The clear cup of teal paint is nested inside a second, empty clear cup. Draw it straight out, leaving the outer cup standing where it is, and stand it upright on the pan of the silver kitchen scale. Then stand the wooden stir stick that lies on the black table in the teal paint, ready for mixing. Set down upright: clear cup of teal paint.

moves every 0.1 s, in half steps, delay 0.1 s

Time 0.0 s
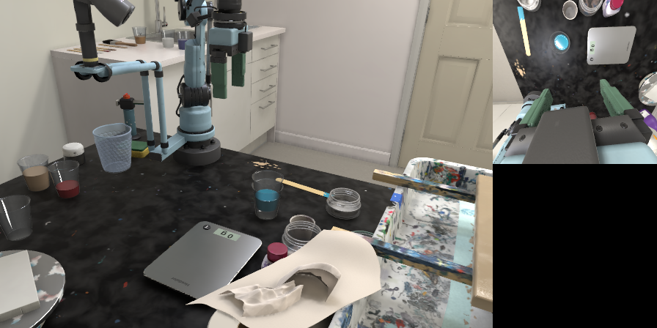C526 R493564459500600500467500406094

hold
R506508500
R516522503
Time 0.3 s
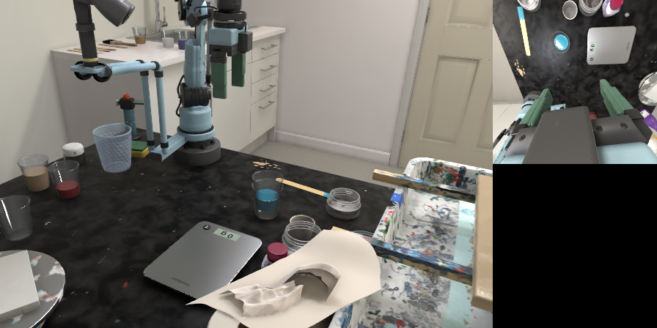C526 R493564459500600500467500406094

R534544504
R552566508
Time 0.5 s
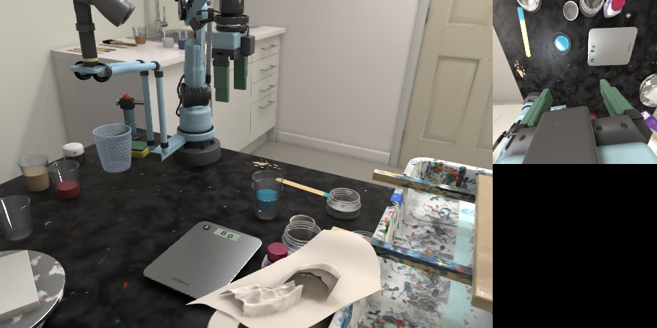C526 R495567460500600500467500406094

R562582509
R566592509
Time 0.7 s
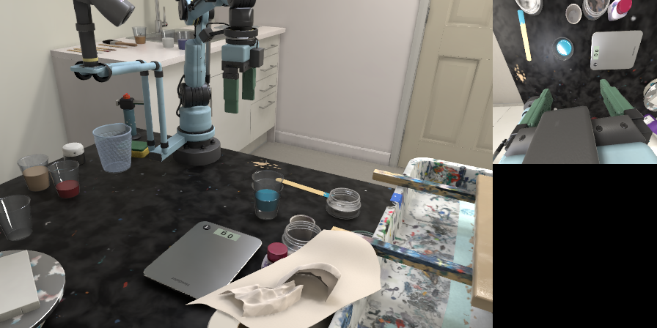C526 R501574460500600500467500406094

R562598509
R556602508
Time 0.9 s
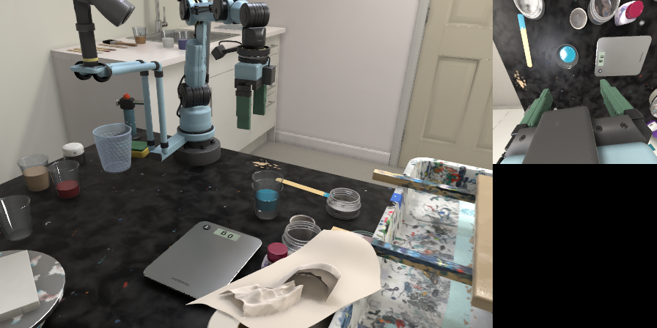C526 R507584461500600500467500406094

R544602507
R532602504
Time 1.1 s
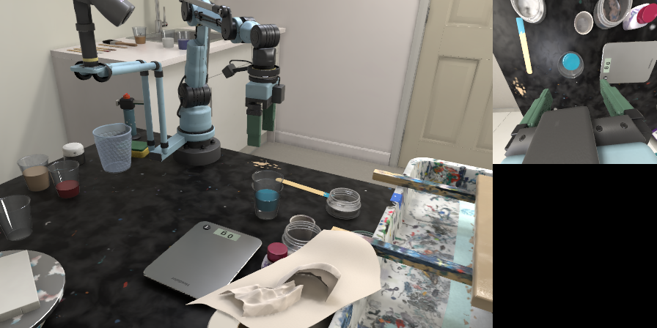C526 R513597462500600500467500406094

R518586501
R508564501
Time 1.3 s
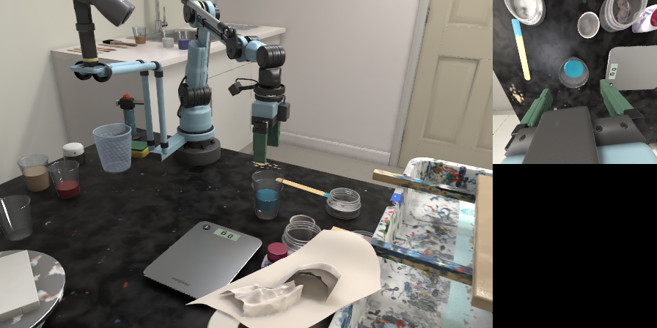C526 R515605462500600500467500406094

R502536500
R500514500
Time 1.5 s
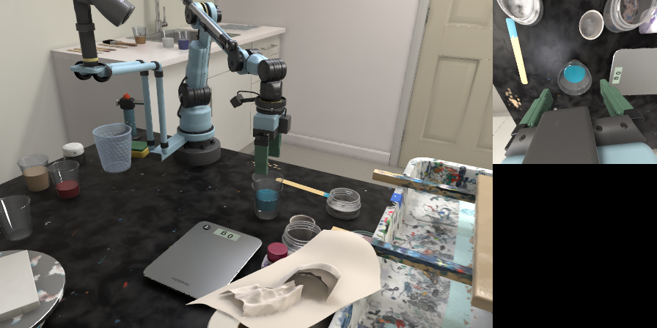C526 R516610462500600500467500406094

hold
hold
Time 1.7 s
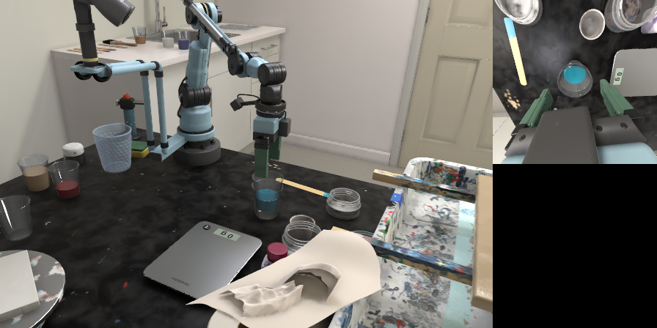C526 R516611462500600500467500406094

R498510500
R498524500
R500536500
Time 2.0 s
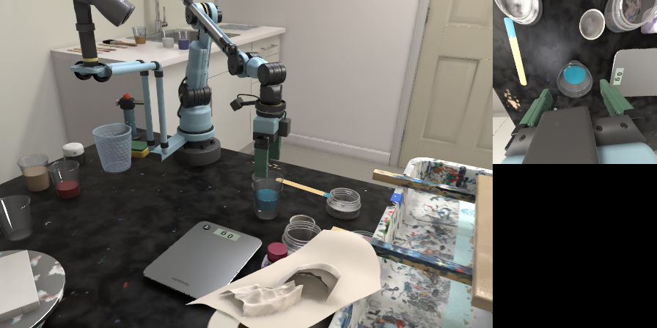C526 R516612462500600500467500406094

R500542498500500500488
R500538500
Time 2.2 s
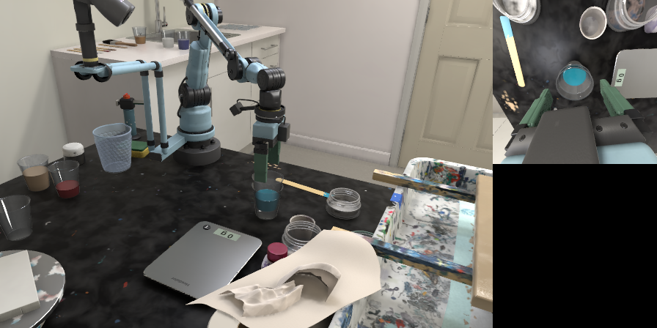C526 R515616462500600500467500406094

R500528500
R500514500
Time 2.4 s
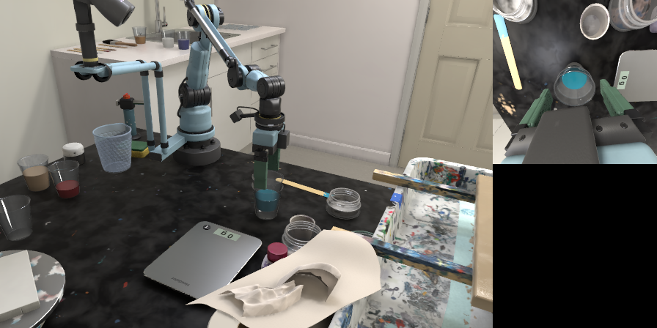C526 R515619462500600500467500406094

hold
hold
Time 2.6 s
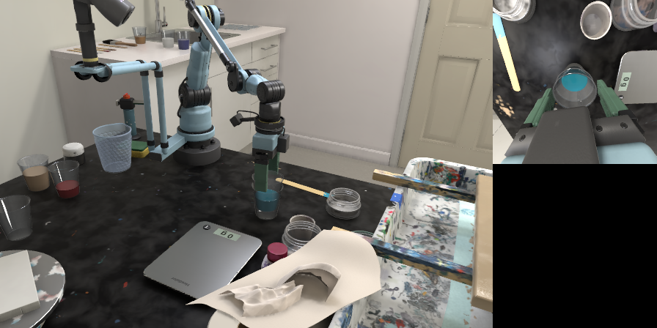C526 R515621462500600500467500406082

R500500500
hold
hold
R500500500500500500497
R500500500500500500496
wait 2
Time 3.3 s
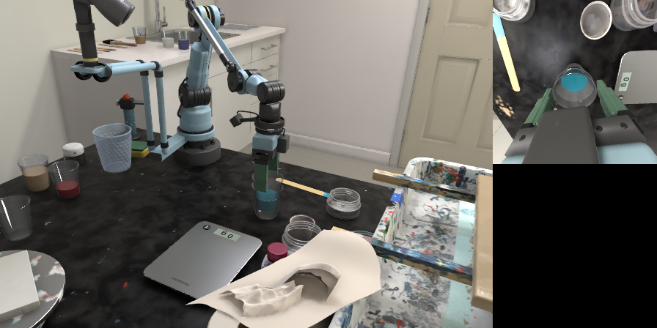C526 R515621462500600500467500406082

hold
R500500500500500500497
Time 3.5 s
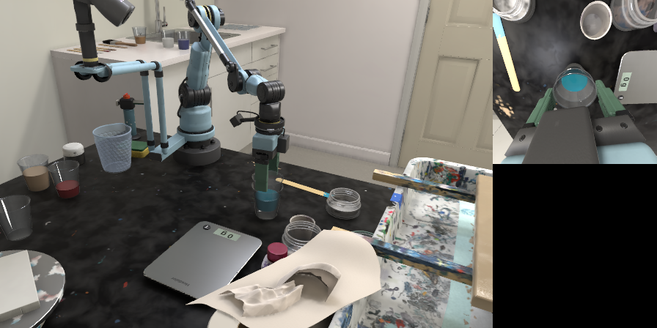C526 R515621462500600500467500406078

hold
hold
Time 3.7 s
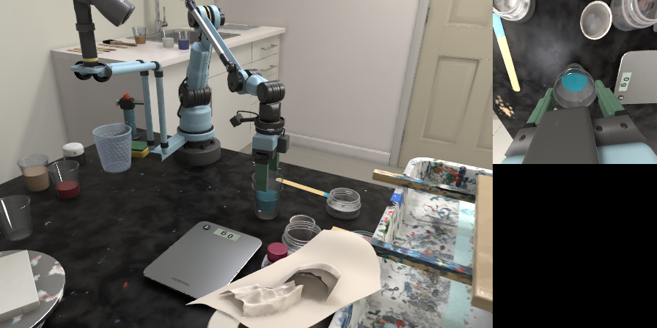C526 R515621462500600500467500406076

R500500500500500500497
hold
hold
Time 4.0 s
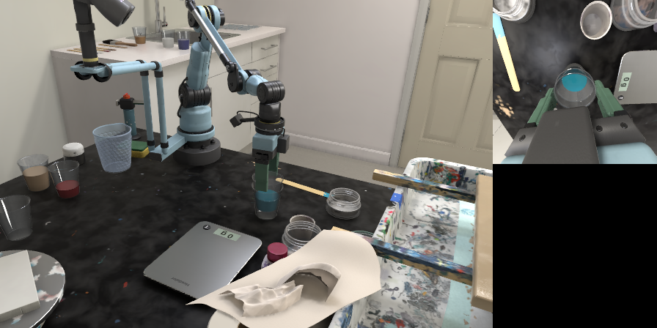C526 R515621462500600500467500406074

R500490500500500500497
R500476500
R500460500
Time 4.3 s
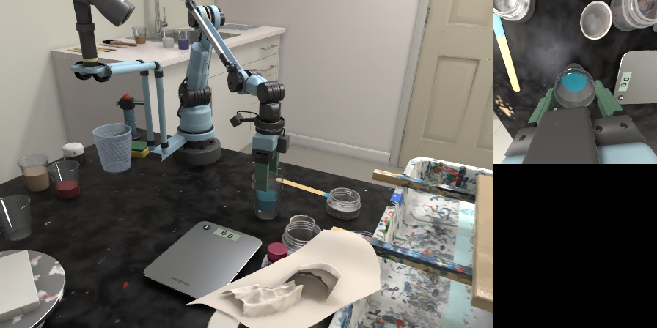C526 R515621462500600500467500406073

R500444500
R500434500
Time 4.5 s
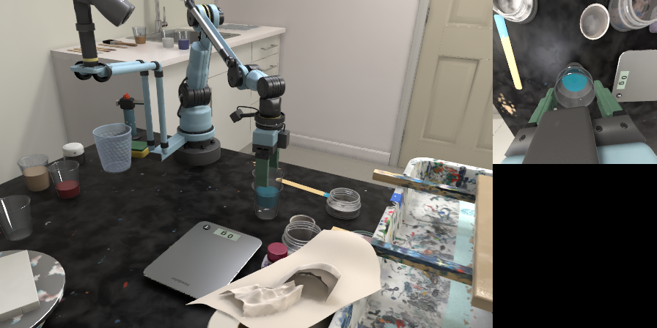C526 R515617462500600500467500406072

R500430500
R500442500
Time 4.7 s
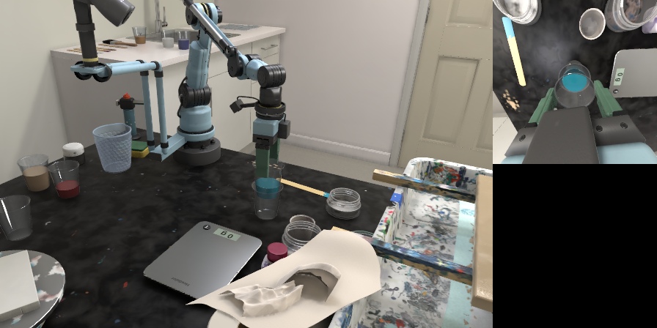C526 R515611462500600500467500406072

R500458500
R500478500
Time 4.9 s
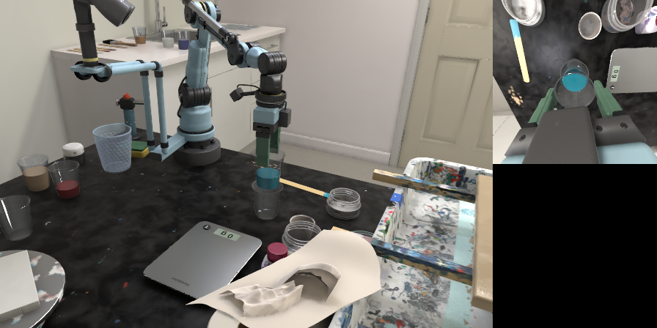C526 R515603462500600500467500406072

hold
hold
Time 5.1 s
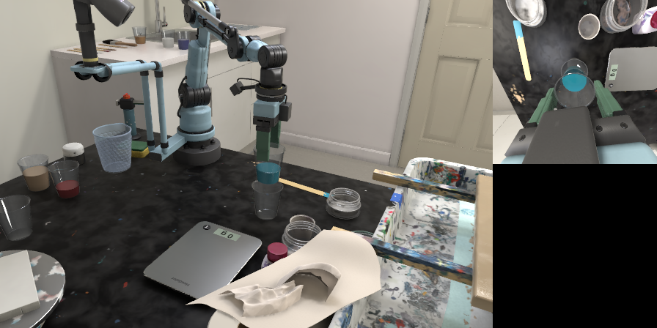C526 R515602462500600500467500406072

hold
R491500487
R480500472
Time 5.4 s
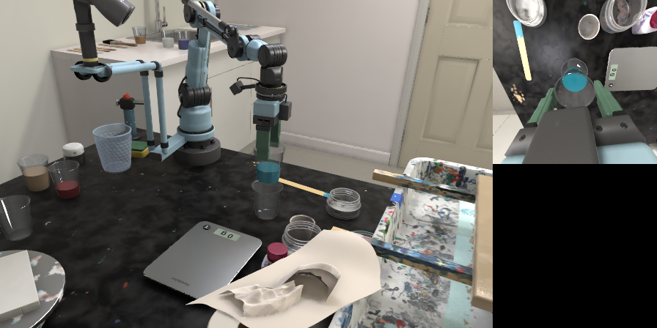C526 R515601462500600500467500406072

R466500449
R453500432
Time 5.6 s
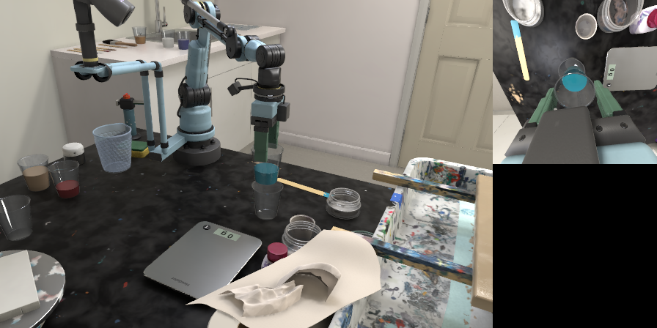C526 R513602459500600500467500406072

R444500418
R438500411
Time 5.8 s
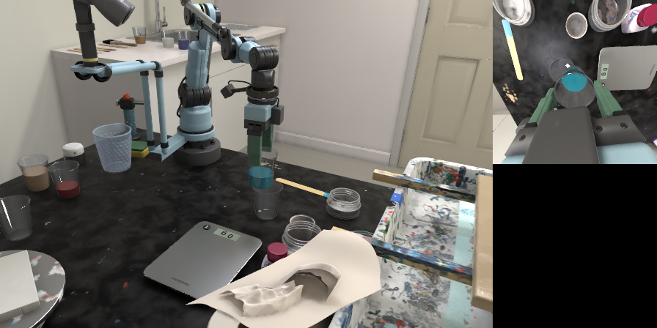C526 R508602451500600500467500406072

R437500407
R436500409
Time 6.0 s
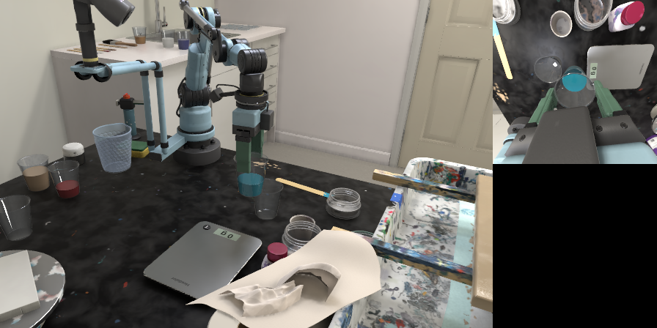C526 R503602444500600500467500406072

R436502409
R436506409
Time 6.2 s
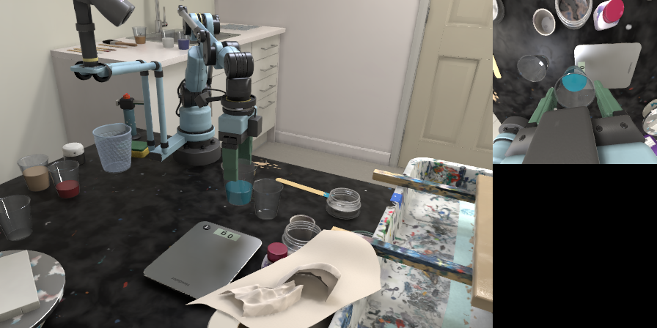C526 R495602433500600500467500406072

R440518411
R444536418
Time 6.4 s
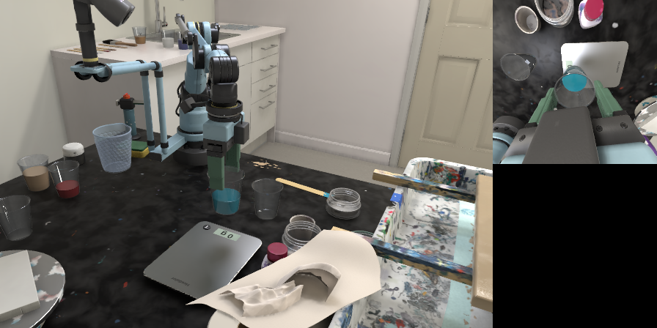C526 R491602426500600500467500406072

R455560435
R469576454
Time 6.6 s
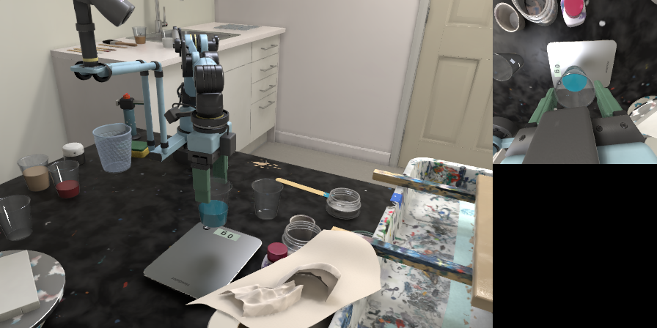C526 R485605418500600500467500406072

R484576475
R493562491
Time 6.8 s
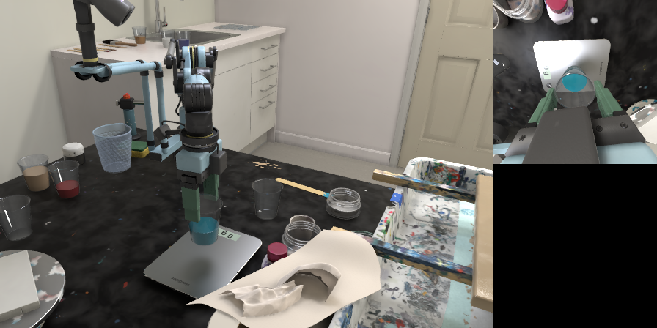C526 R481613413500600500467500406072

R498542498
R500524500
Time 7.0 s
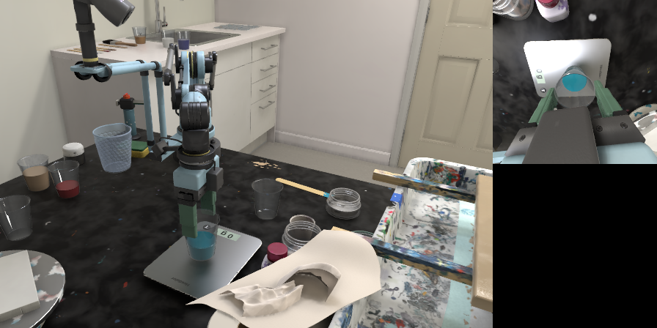C526 R480621411500600500467500406072

R502510500
hold
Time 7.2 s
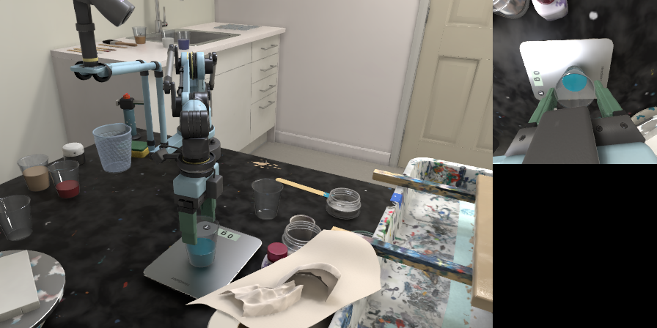C526 R480622411500600500467500406073

hold
R502502500500500500522
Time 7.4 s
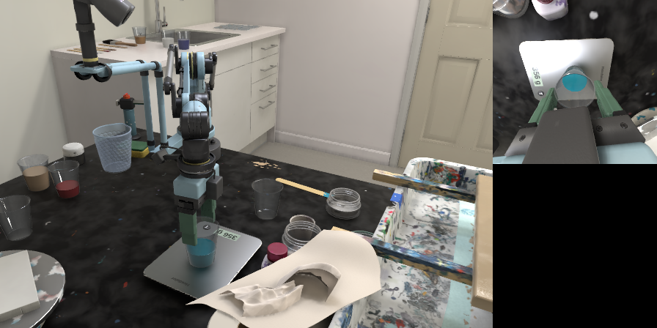C526 R480622411500600500467500406072

hold
hold
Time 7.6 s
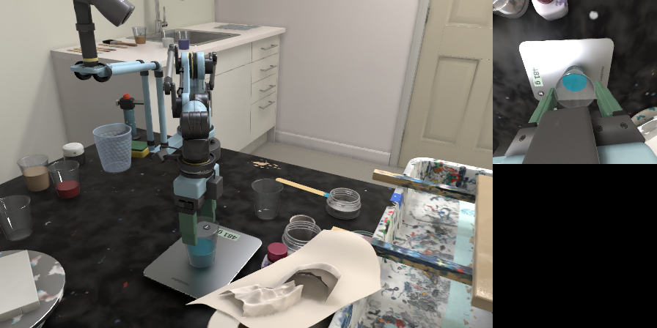C526 R480622411500600500467500406072

hold
hold
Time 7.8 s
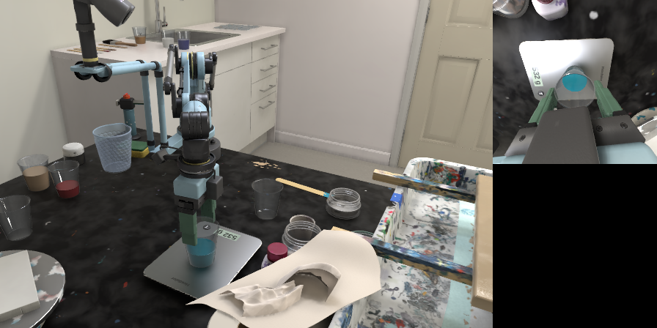C526 R480622411500600500467500406072

hold
hold
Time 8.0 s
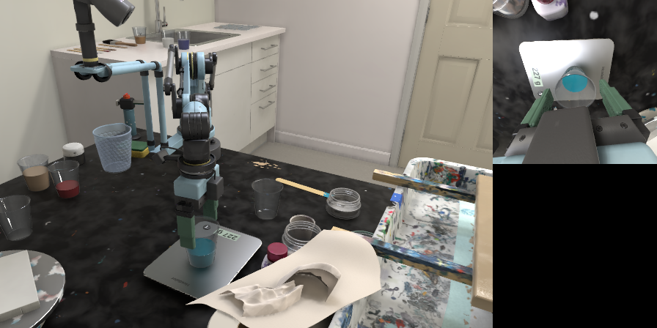C526 R480623411500600500467500406094

hold
hold
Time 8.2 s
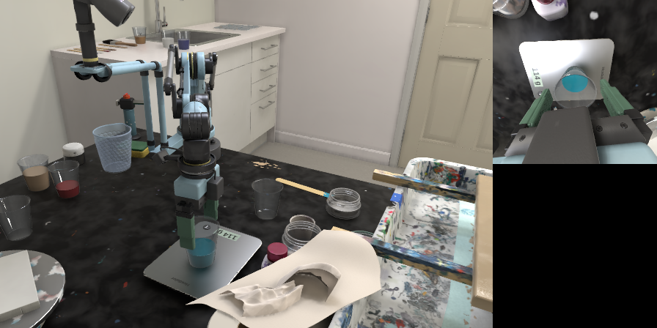C526 R480623411500600500467500406094

hold
R500482500
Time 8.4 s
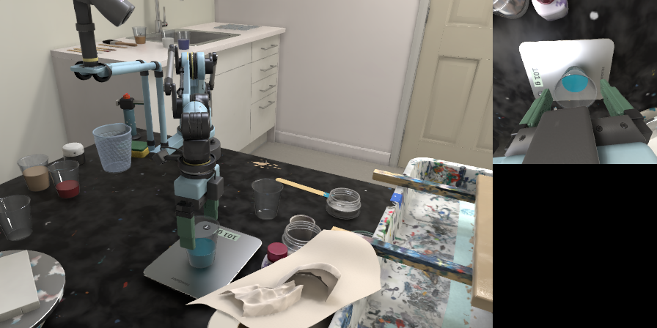C526 R480623411500600500467500406094

R500466502
R505452510
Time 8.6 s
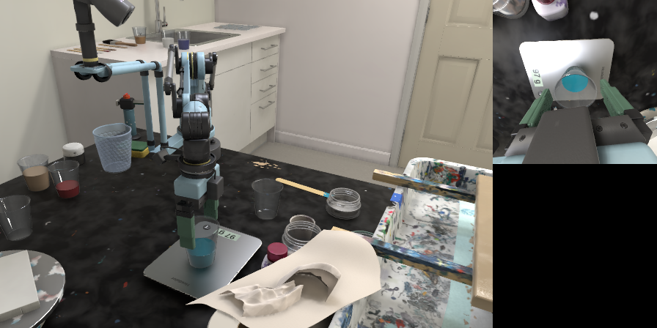C526 R480621411500600500467500406094

R514450523
R532460551
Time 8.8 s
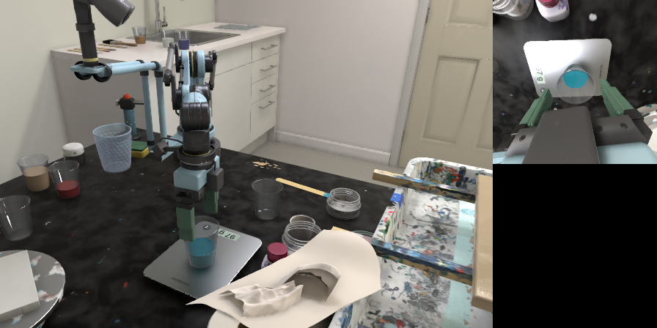C526 R481616413500600500467500406094

R546474578500502500500
R555488594500504500500
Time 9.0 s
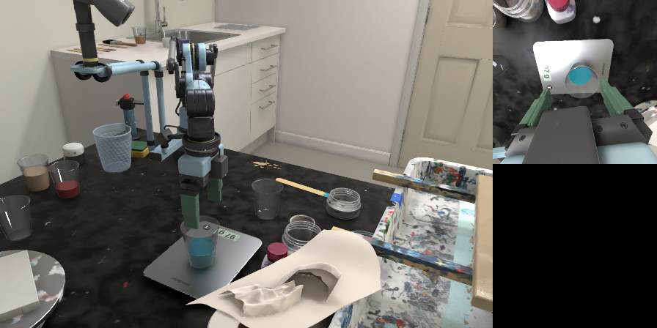C526 R483613416500600500467500406094

R559496601500506500460
R561500603502508500460
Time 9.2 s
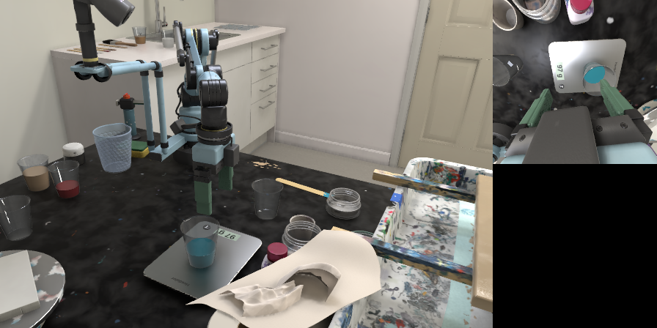C526 R490611428500600499465499406094

R561500603502508500460
R561500601502508500460
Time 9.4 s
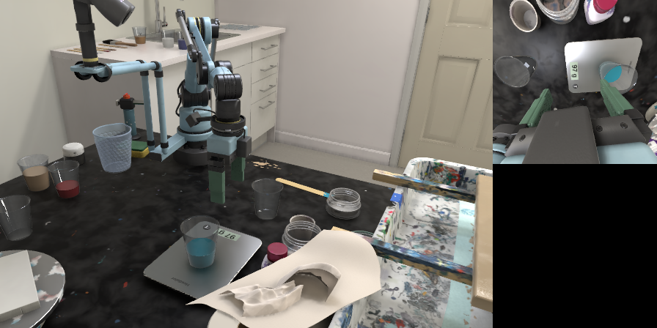C526 R496611439500600500463499407081

R561500601500510500467
R561500603502510500500
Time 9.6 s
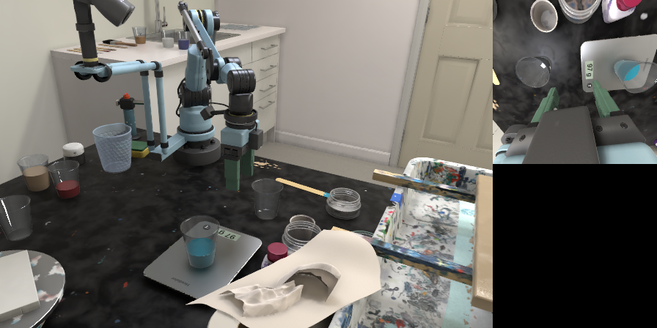C526 R502611449500600499460499408054

R561500603502510498500
R561500603502508498500
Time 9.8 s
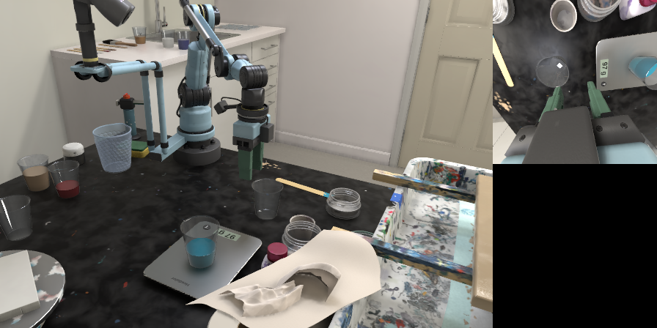C526 R508611459499600500457499410041

R561500603500510500500
R561502603500510500500
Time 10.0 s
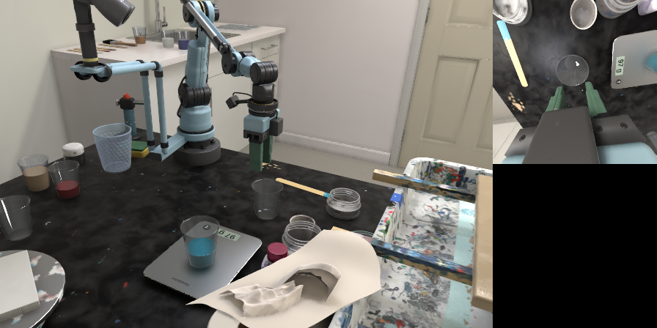C526 R514611469500600500454500411041

R561506601502510500500
R561518599502508498500
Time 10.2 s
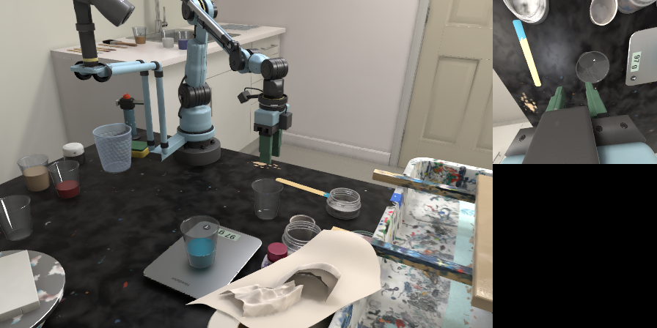C526 R519611477500600499452499412041

R557532594502508500500
R550554584500508500500
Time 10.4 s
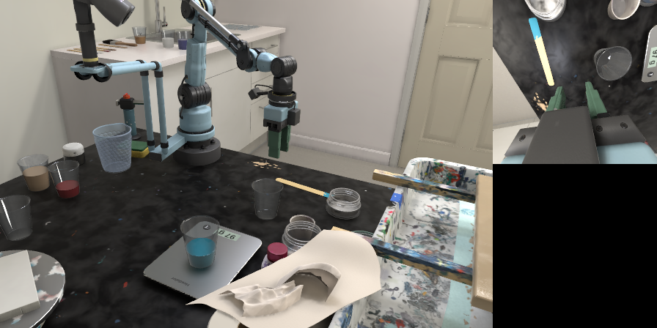C526 R525613487500600499449499414041

R545576571502506500500
R532596551502504498500
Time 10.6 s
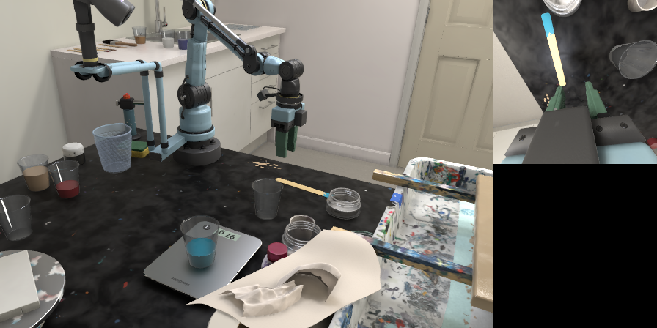C526 R530617496499600499447499415041

R520602532502504498500
R509594515
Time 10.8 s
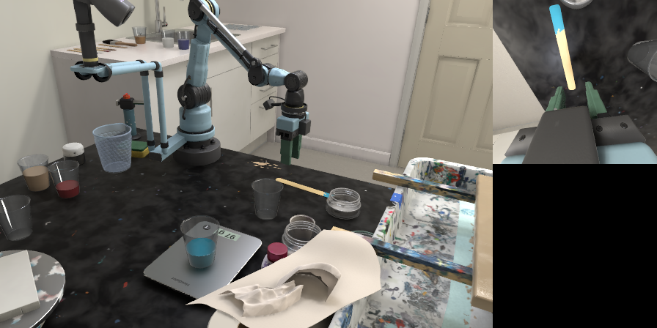C526 R534630502500600500445500416041

R504578506500500500500
R500554502
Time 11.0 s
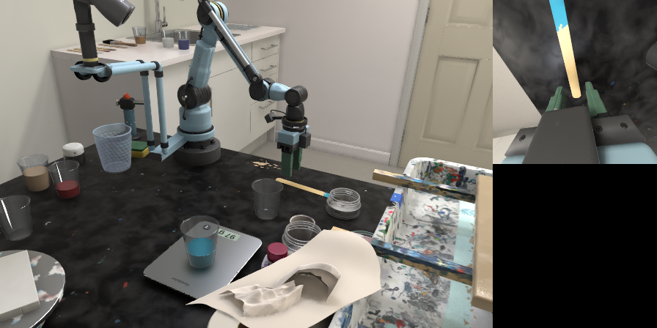C526 R535639503500600500444500417041

R500532500
R500514498
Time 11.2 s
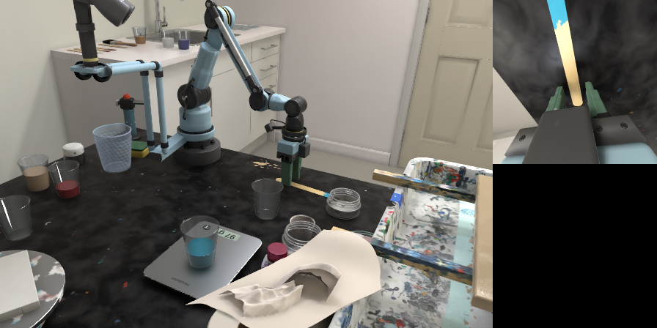C526 R535644504500600500445500417041

hold
R500502500
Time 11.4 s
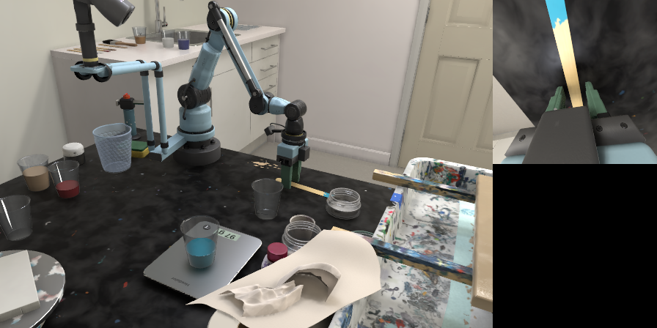C526 R535645504500600500445500417041

hold
hold
R500502500500500500475
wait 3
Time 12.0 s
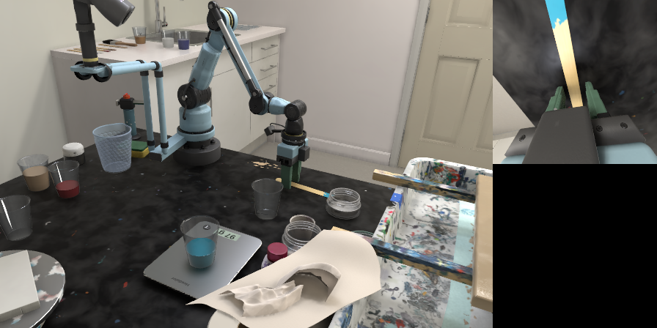C526 R535645504500600500445500417041

hold
hold
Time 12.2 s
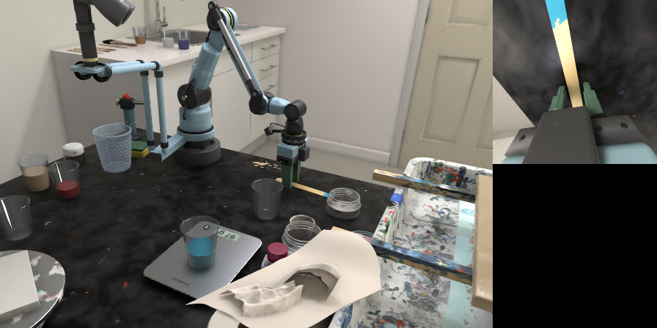C526 R535645504500600500445500417022

hold
hold
R500502500500500500494
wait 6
R500488500
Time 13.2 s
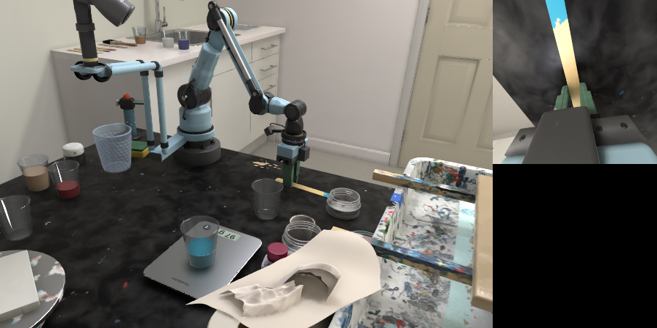C526 R535645504500600500445500417021

R500472500
R500452500
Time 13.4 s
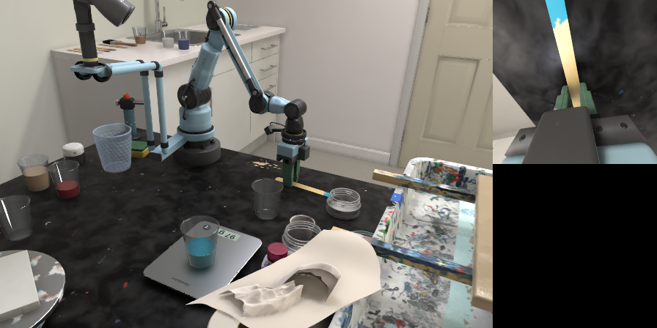C526 R535643504500600500445500417021

R500440500
R500444500
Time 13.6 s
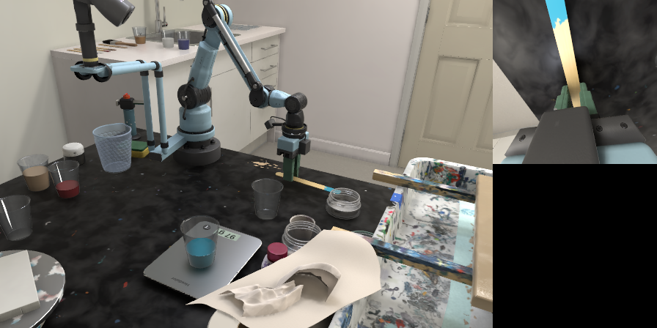C526 R535638504500600500445500417021

R500460500
R500480500
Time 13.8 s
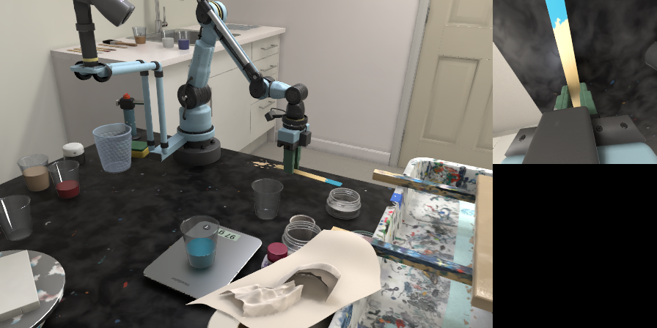C526 R535633504500600500445500417021

hold
hold
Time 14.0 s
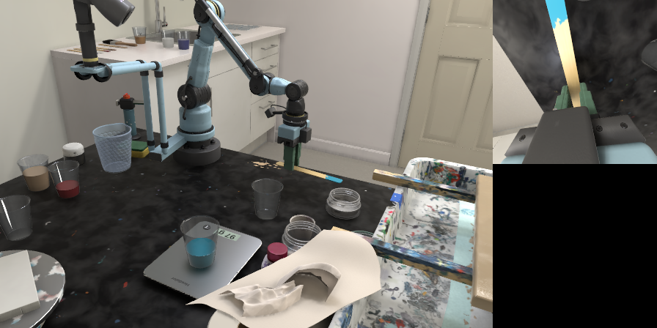C526 R535631504500600500445500417021

hold
R498484496
R495466492
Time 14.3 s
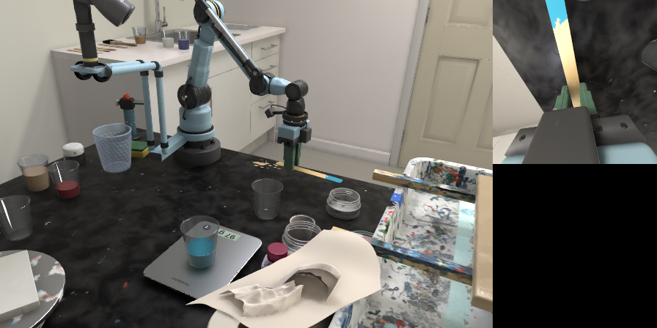C526 R535630503500600500445500417021

R485440481502498502500
R476424470504496504500
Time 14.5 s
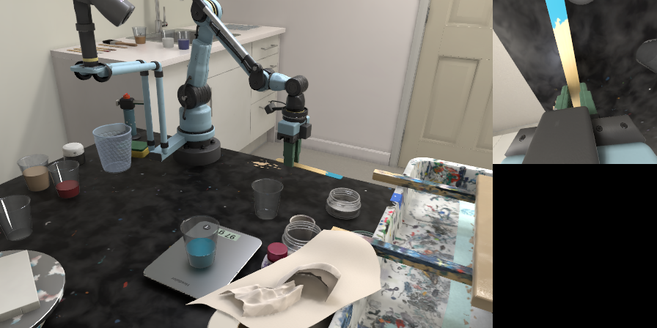C526 R534625502500600500445500416021

R465414453505490510500
R456420443509484517500
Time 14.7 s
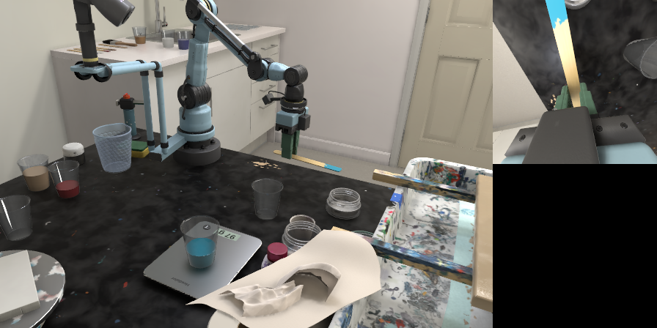C526 R531618499498600502446501416021

R447430434511478521500
R443442428512476525500
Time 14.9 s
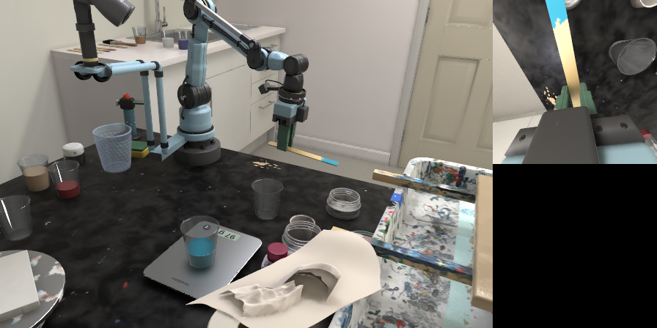C526 R525609491490599506454500411021

R439454425510474527500
R440462421510474529500
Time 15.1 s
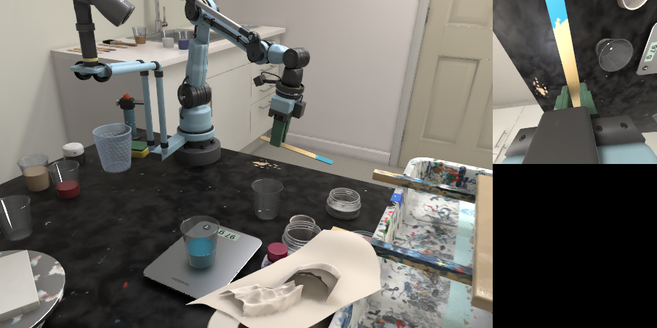C526 R521605486483598508459500409021

R436468419510474529500
R438472419508474529500
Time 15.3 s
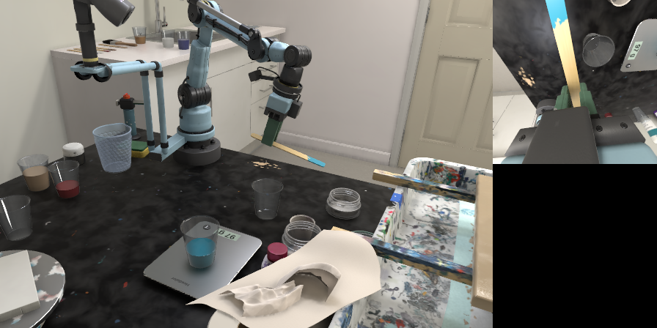C526 R513600476470595510470500405021

R436474417506474531500
R438474417504474530500
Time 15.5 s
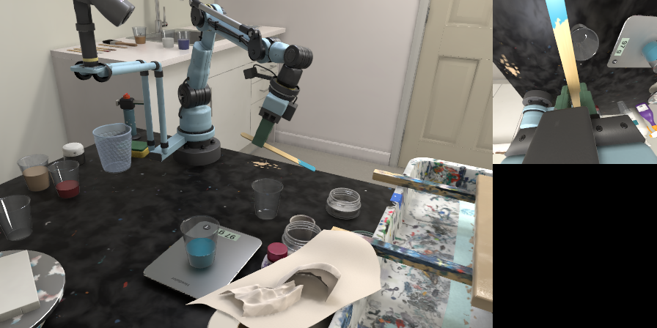C526 R508598470463592509477501403021

R436472417504474530500
R438472417502474530500
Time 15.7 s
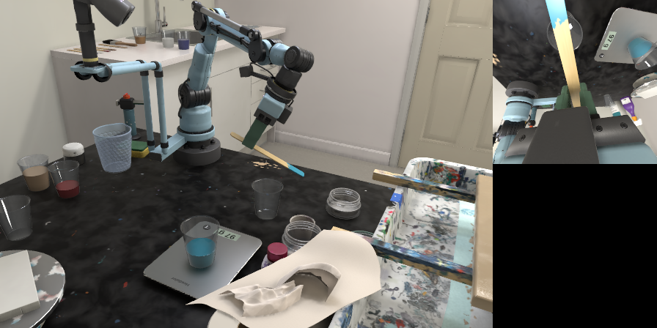C526 R500595459450586507487500401021

R438472415502472530500
R440472415500472530500
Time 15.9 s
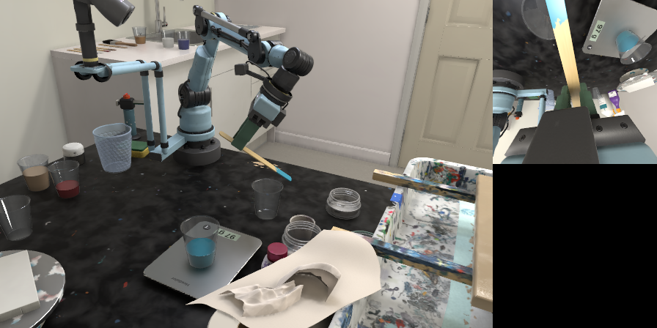C526 R494592451441581502496500400021

R438470413498474530500
R440470413496474530500
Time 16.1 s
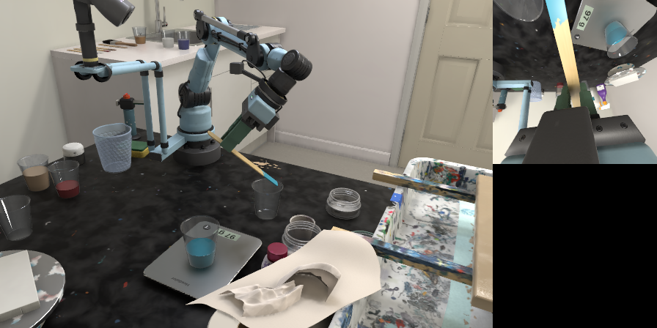C526 R488589442433574497506500400021

R440470411496474530500
R440470411494472530500
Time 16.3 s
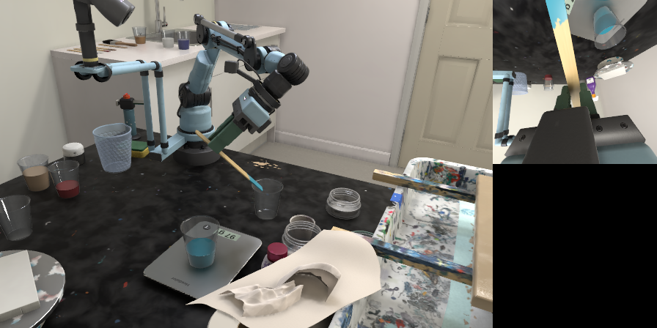C526 R482586434426567490514500401021

R438472409494476526500
R437474405492478522500
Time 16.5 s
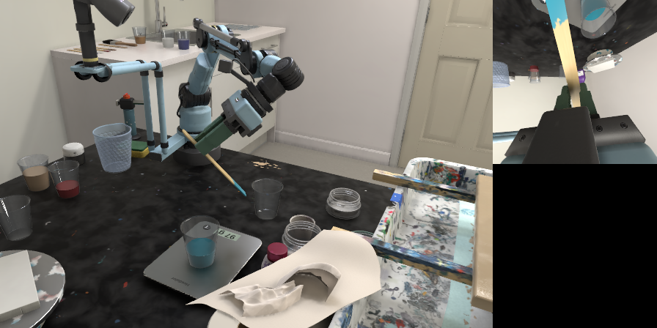C526 R476583425422560482523500403021

R439482407495484516500
R444494416495488512500
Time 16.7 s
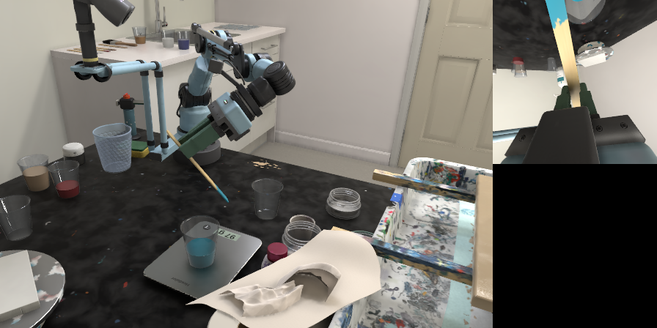C526 R469581415420555477528500404021

R459506437
R473512458
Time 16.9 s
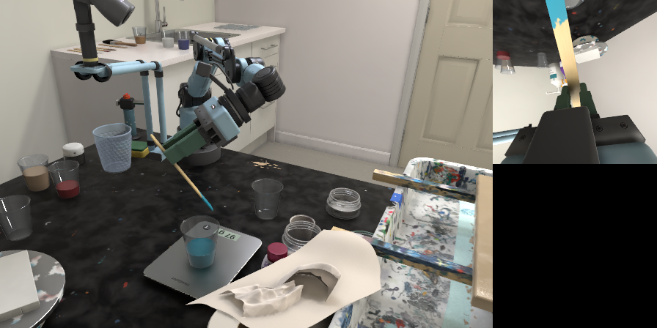C526 R465581408419552474530500405021

R487510479
hold
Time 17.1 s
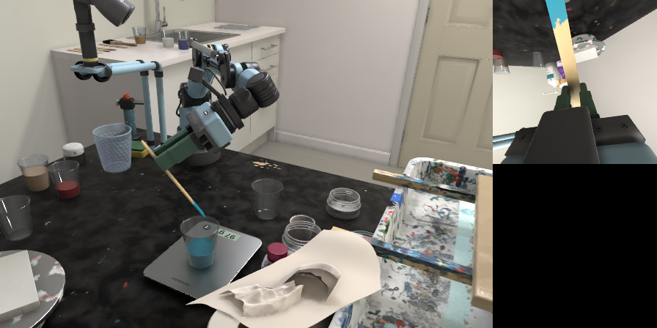C526 R463582406419552474530500405021

hold
hold
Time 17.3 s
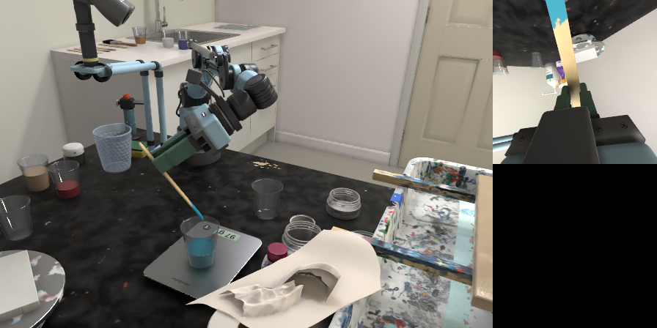C526 R463582406419552474531500405021

hold
R502512500
R504528500
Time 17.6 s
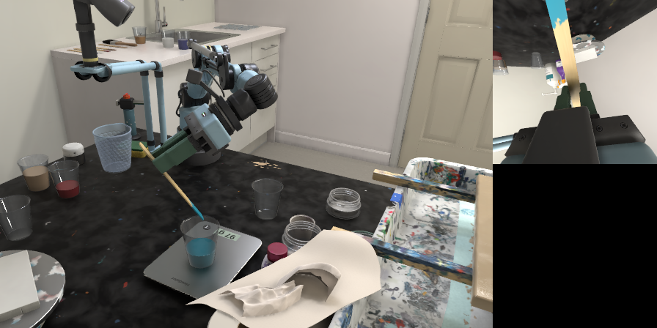C526 R463583406419552474531500405021

R506550502
R508566503
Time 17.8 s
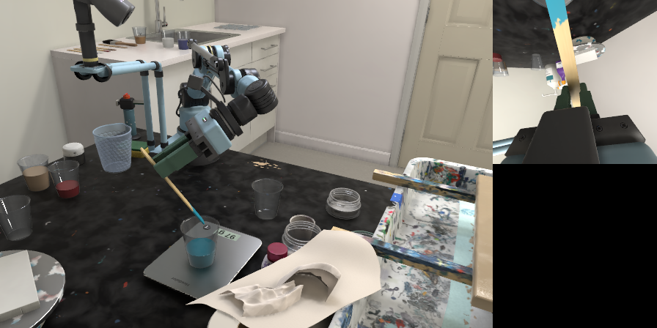C526 R464588406419552474531500405021

R508576503
R508574503
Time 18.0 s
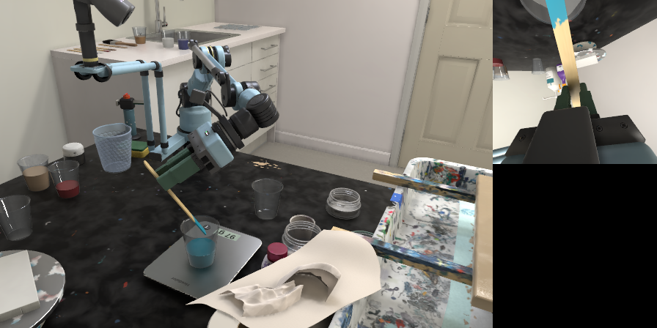C526 R464593406419552474531500405021

R506562502
R506546502
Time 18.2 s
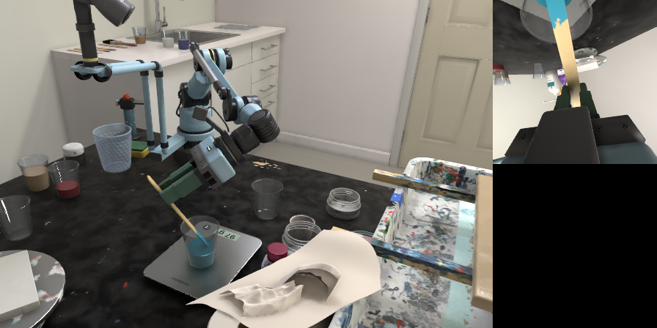C526 R465602406419552474531500405021

R504532500
R502522500
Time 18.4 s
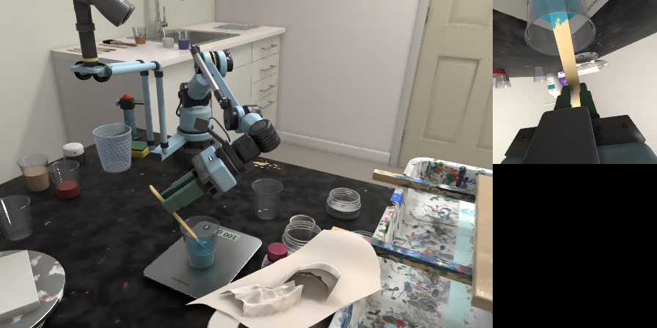C526 R465605406419552474531500405021

hold
hold
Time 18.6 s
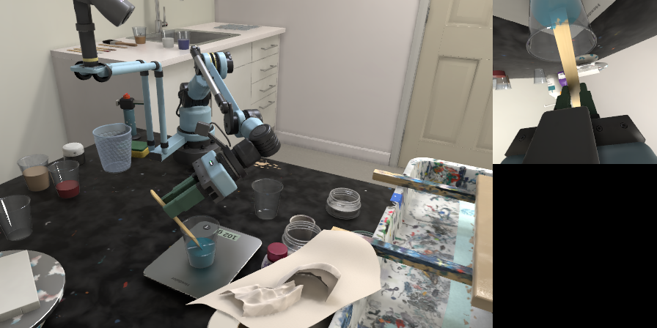C526 R466607406419552474531500405021

R500500500
hold
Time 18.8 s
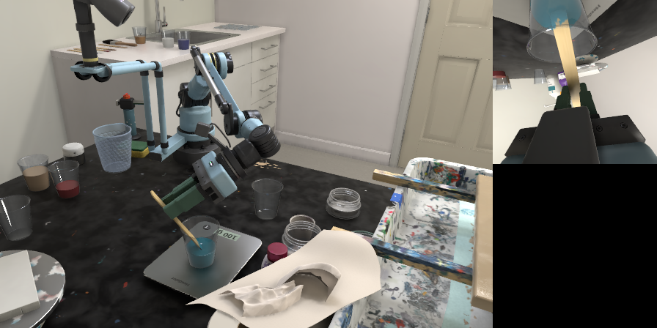C526 R466607406419552474531500405021

hold
R500500500500500500515
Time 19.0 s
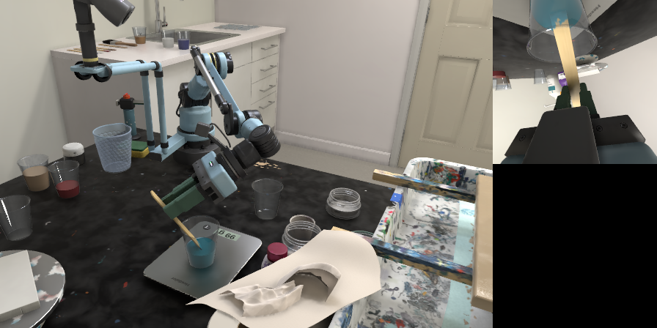C526 R466607406419552474531500405021

hold
hold
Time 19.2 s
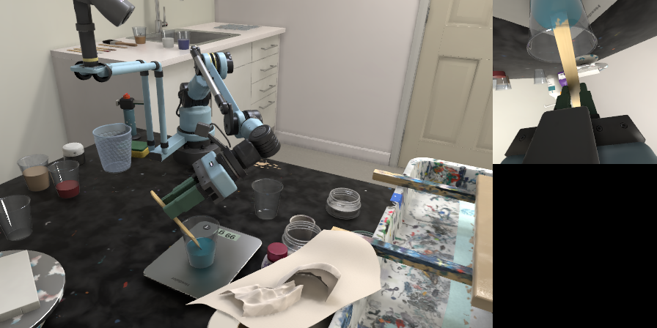C526 R466607406419552474531500405021

hold
hold
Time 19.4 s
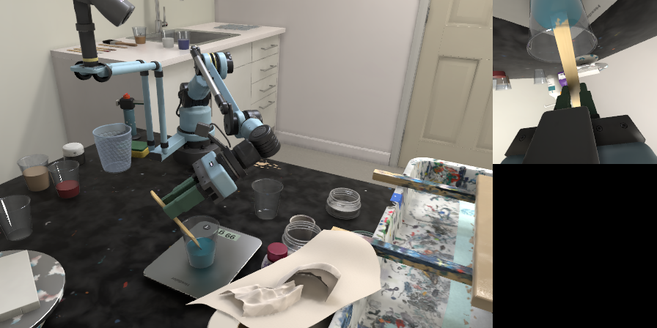C526 R466607406419552474531500405035

hold
R504496500500500500540
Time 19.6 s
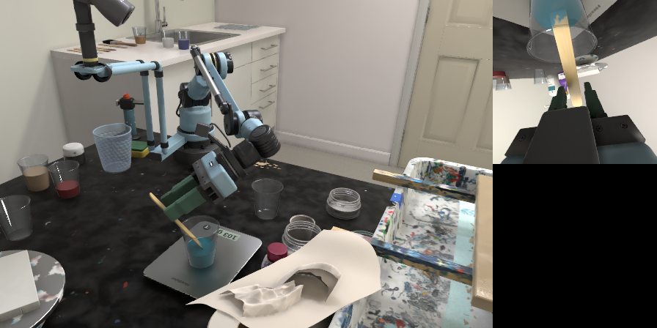C526 R466607406419552474531500405036

R512486503500500500540
R522472508500500500540
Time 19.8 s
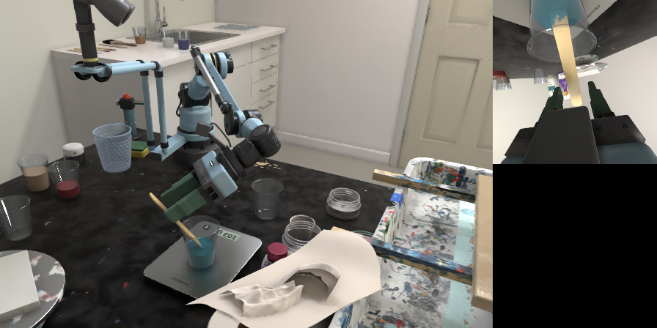C526 R466606407419552474531500405057

R533458512500500500530
R543450513
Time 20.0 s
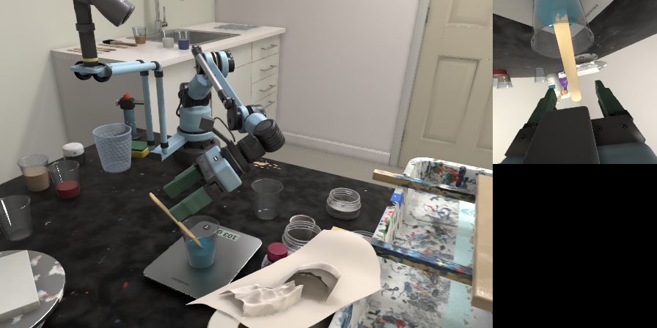C526 R469602408419552474531500405076

R545444513
R539450513
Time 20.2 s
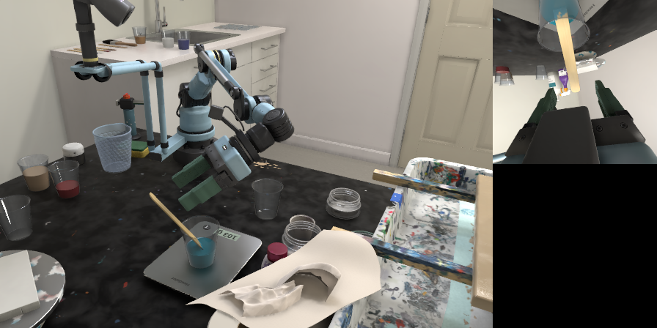C526 R474596409419552474531500405083

R527464510
R518480505
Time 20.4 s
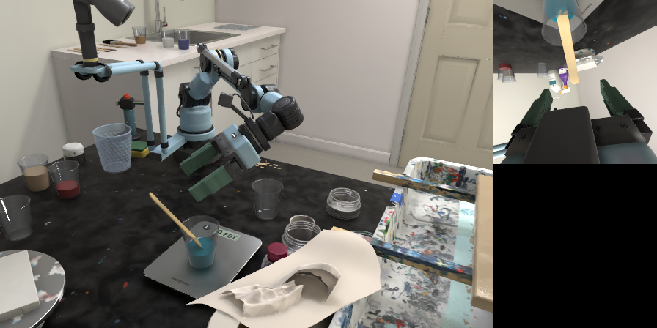C526 R477592410419552474531500405094

R508492503
R502498500
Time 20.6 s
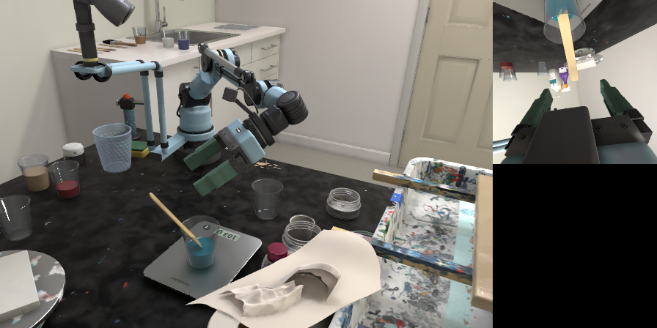C526 R478591411419552474531500405094

hold
hold
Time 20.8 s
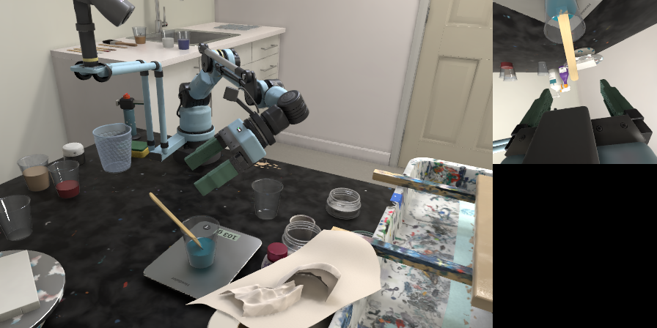C526 R478591411419552474531500405094

hold
hold
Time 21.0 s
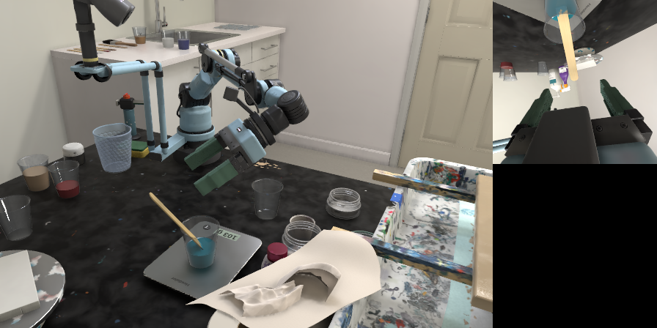C526 R478591411419552474531500405094

hold
hold
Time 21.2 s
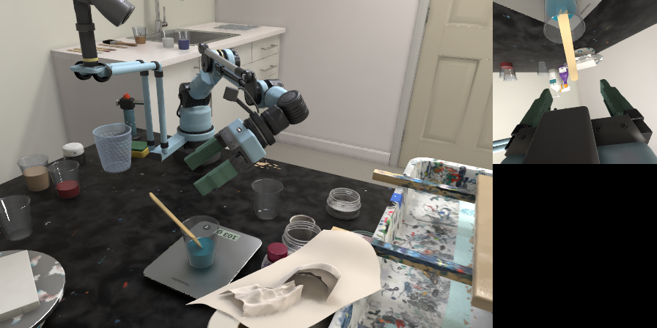C526 R478591411419552474531500405094

hold
hold
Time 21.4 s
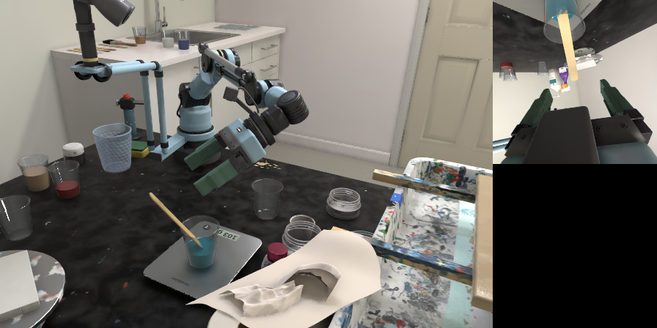C526 R478591411419552474531500405094

hold
hold
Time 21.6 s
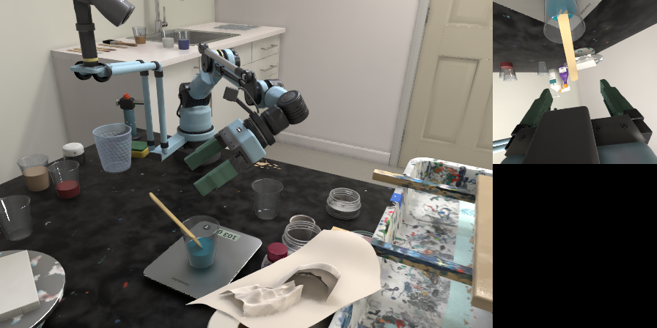C526 R478591411419552474531500405094

hold
hold
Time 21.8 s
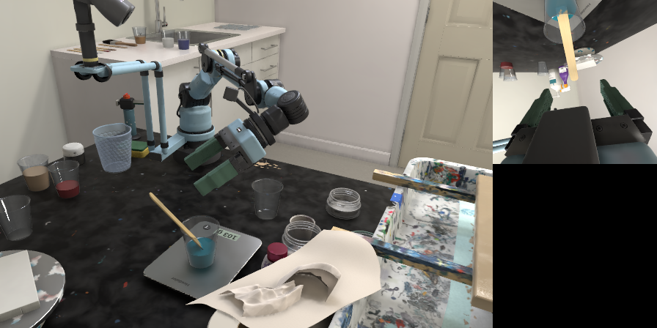C526 R478591411419552474531500405094

hold
hold
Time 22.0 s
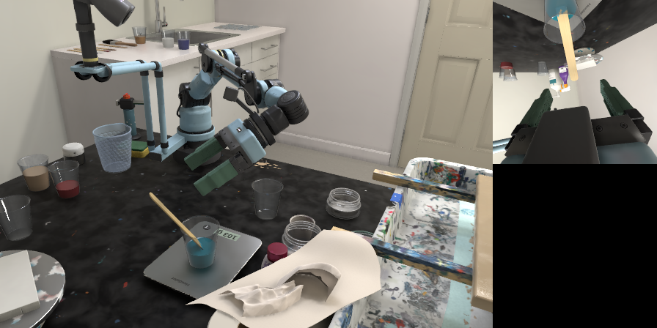C526 R478591411419552474531500405094

done
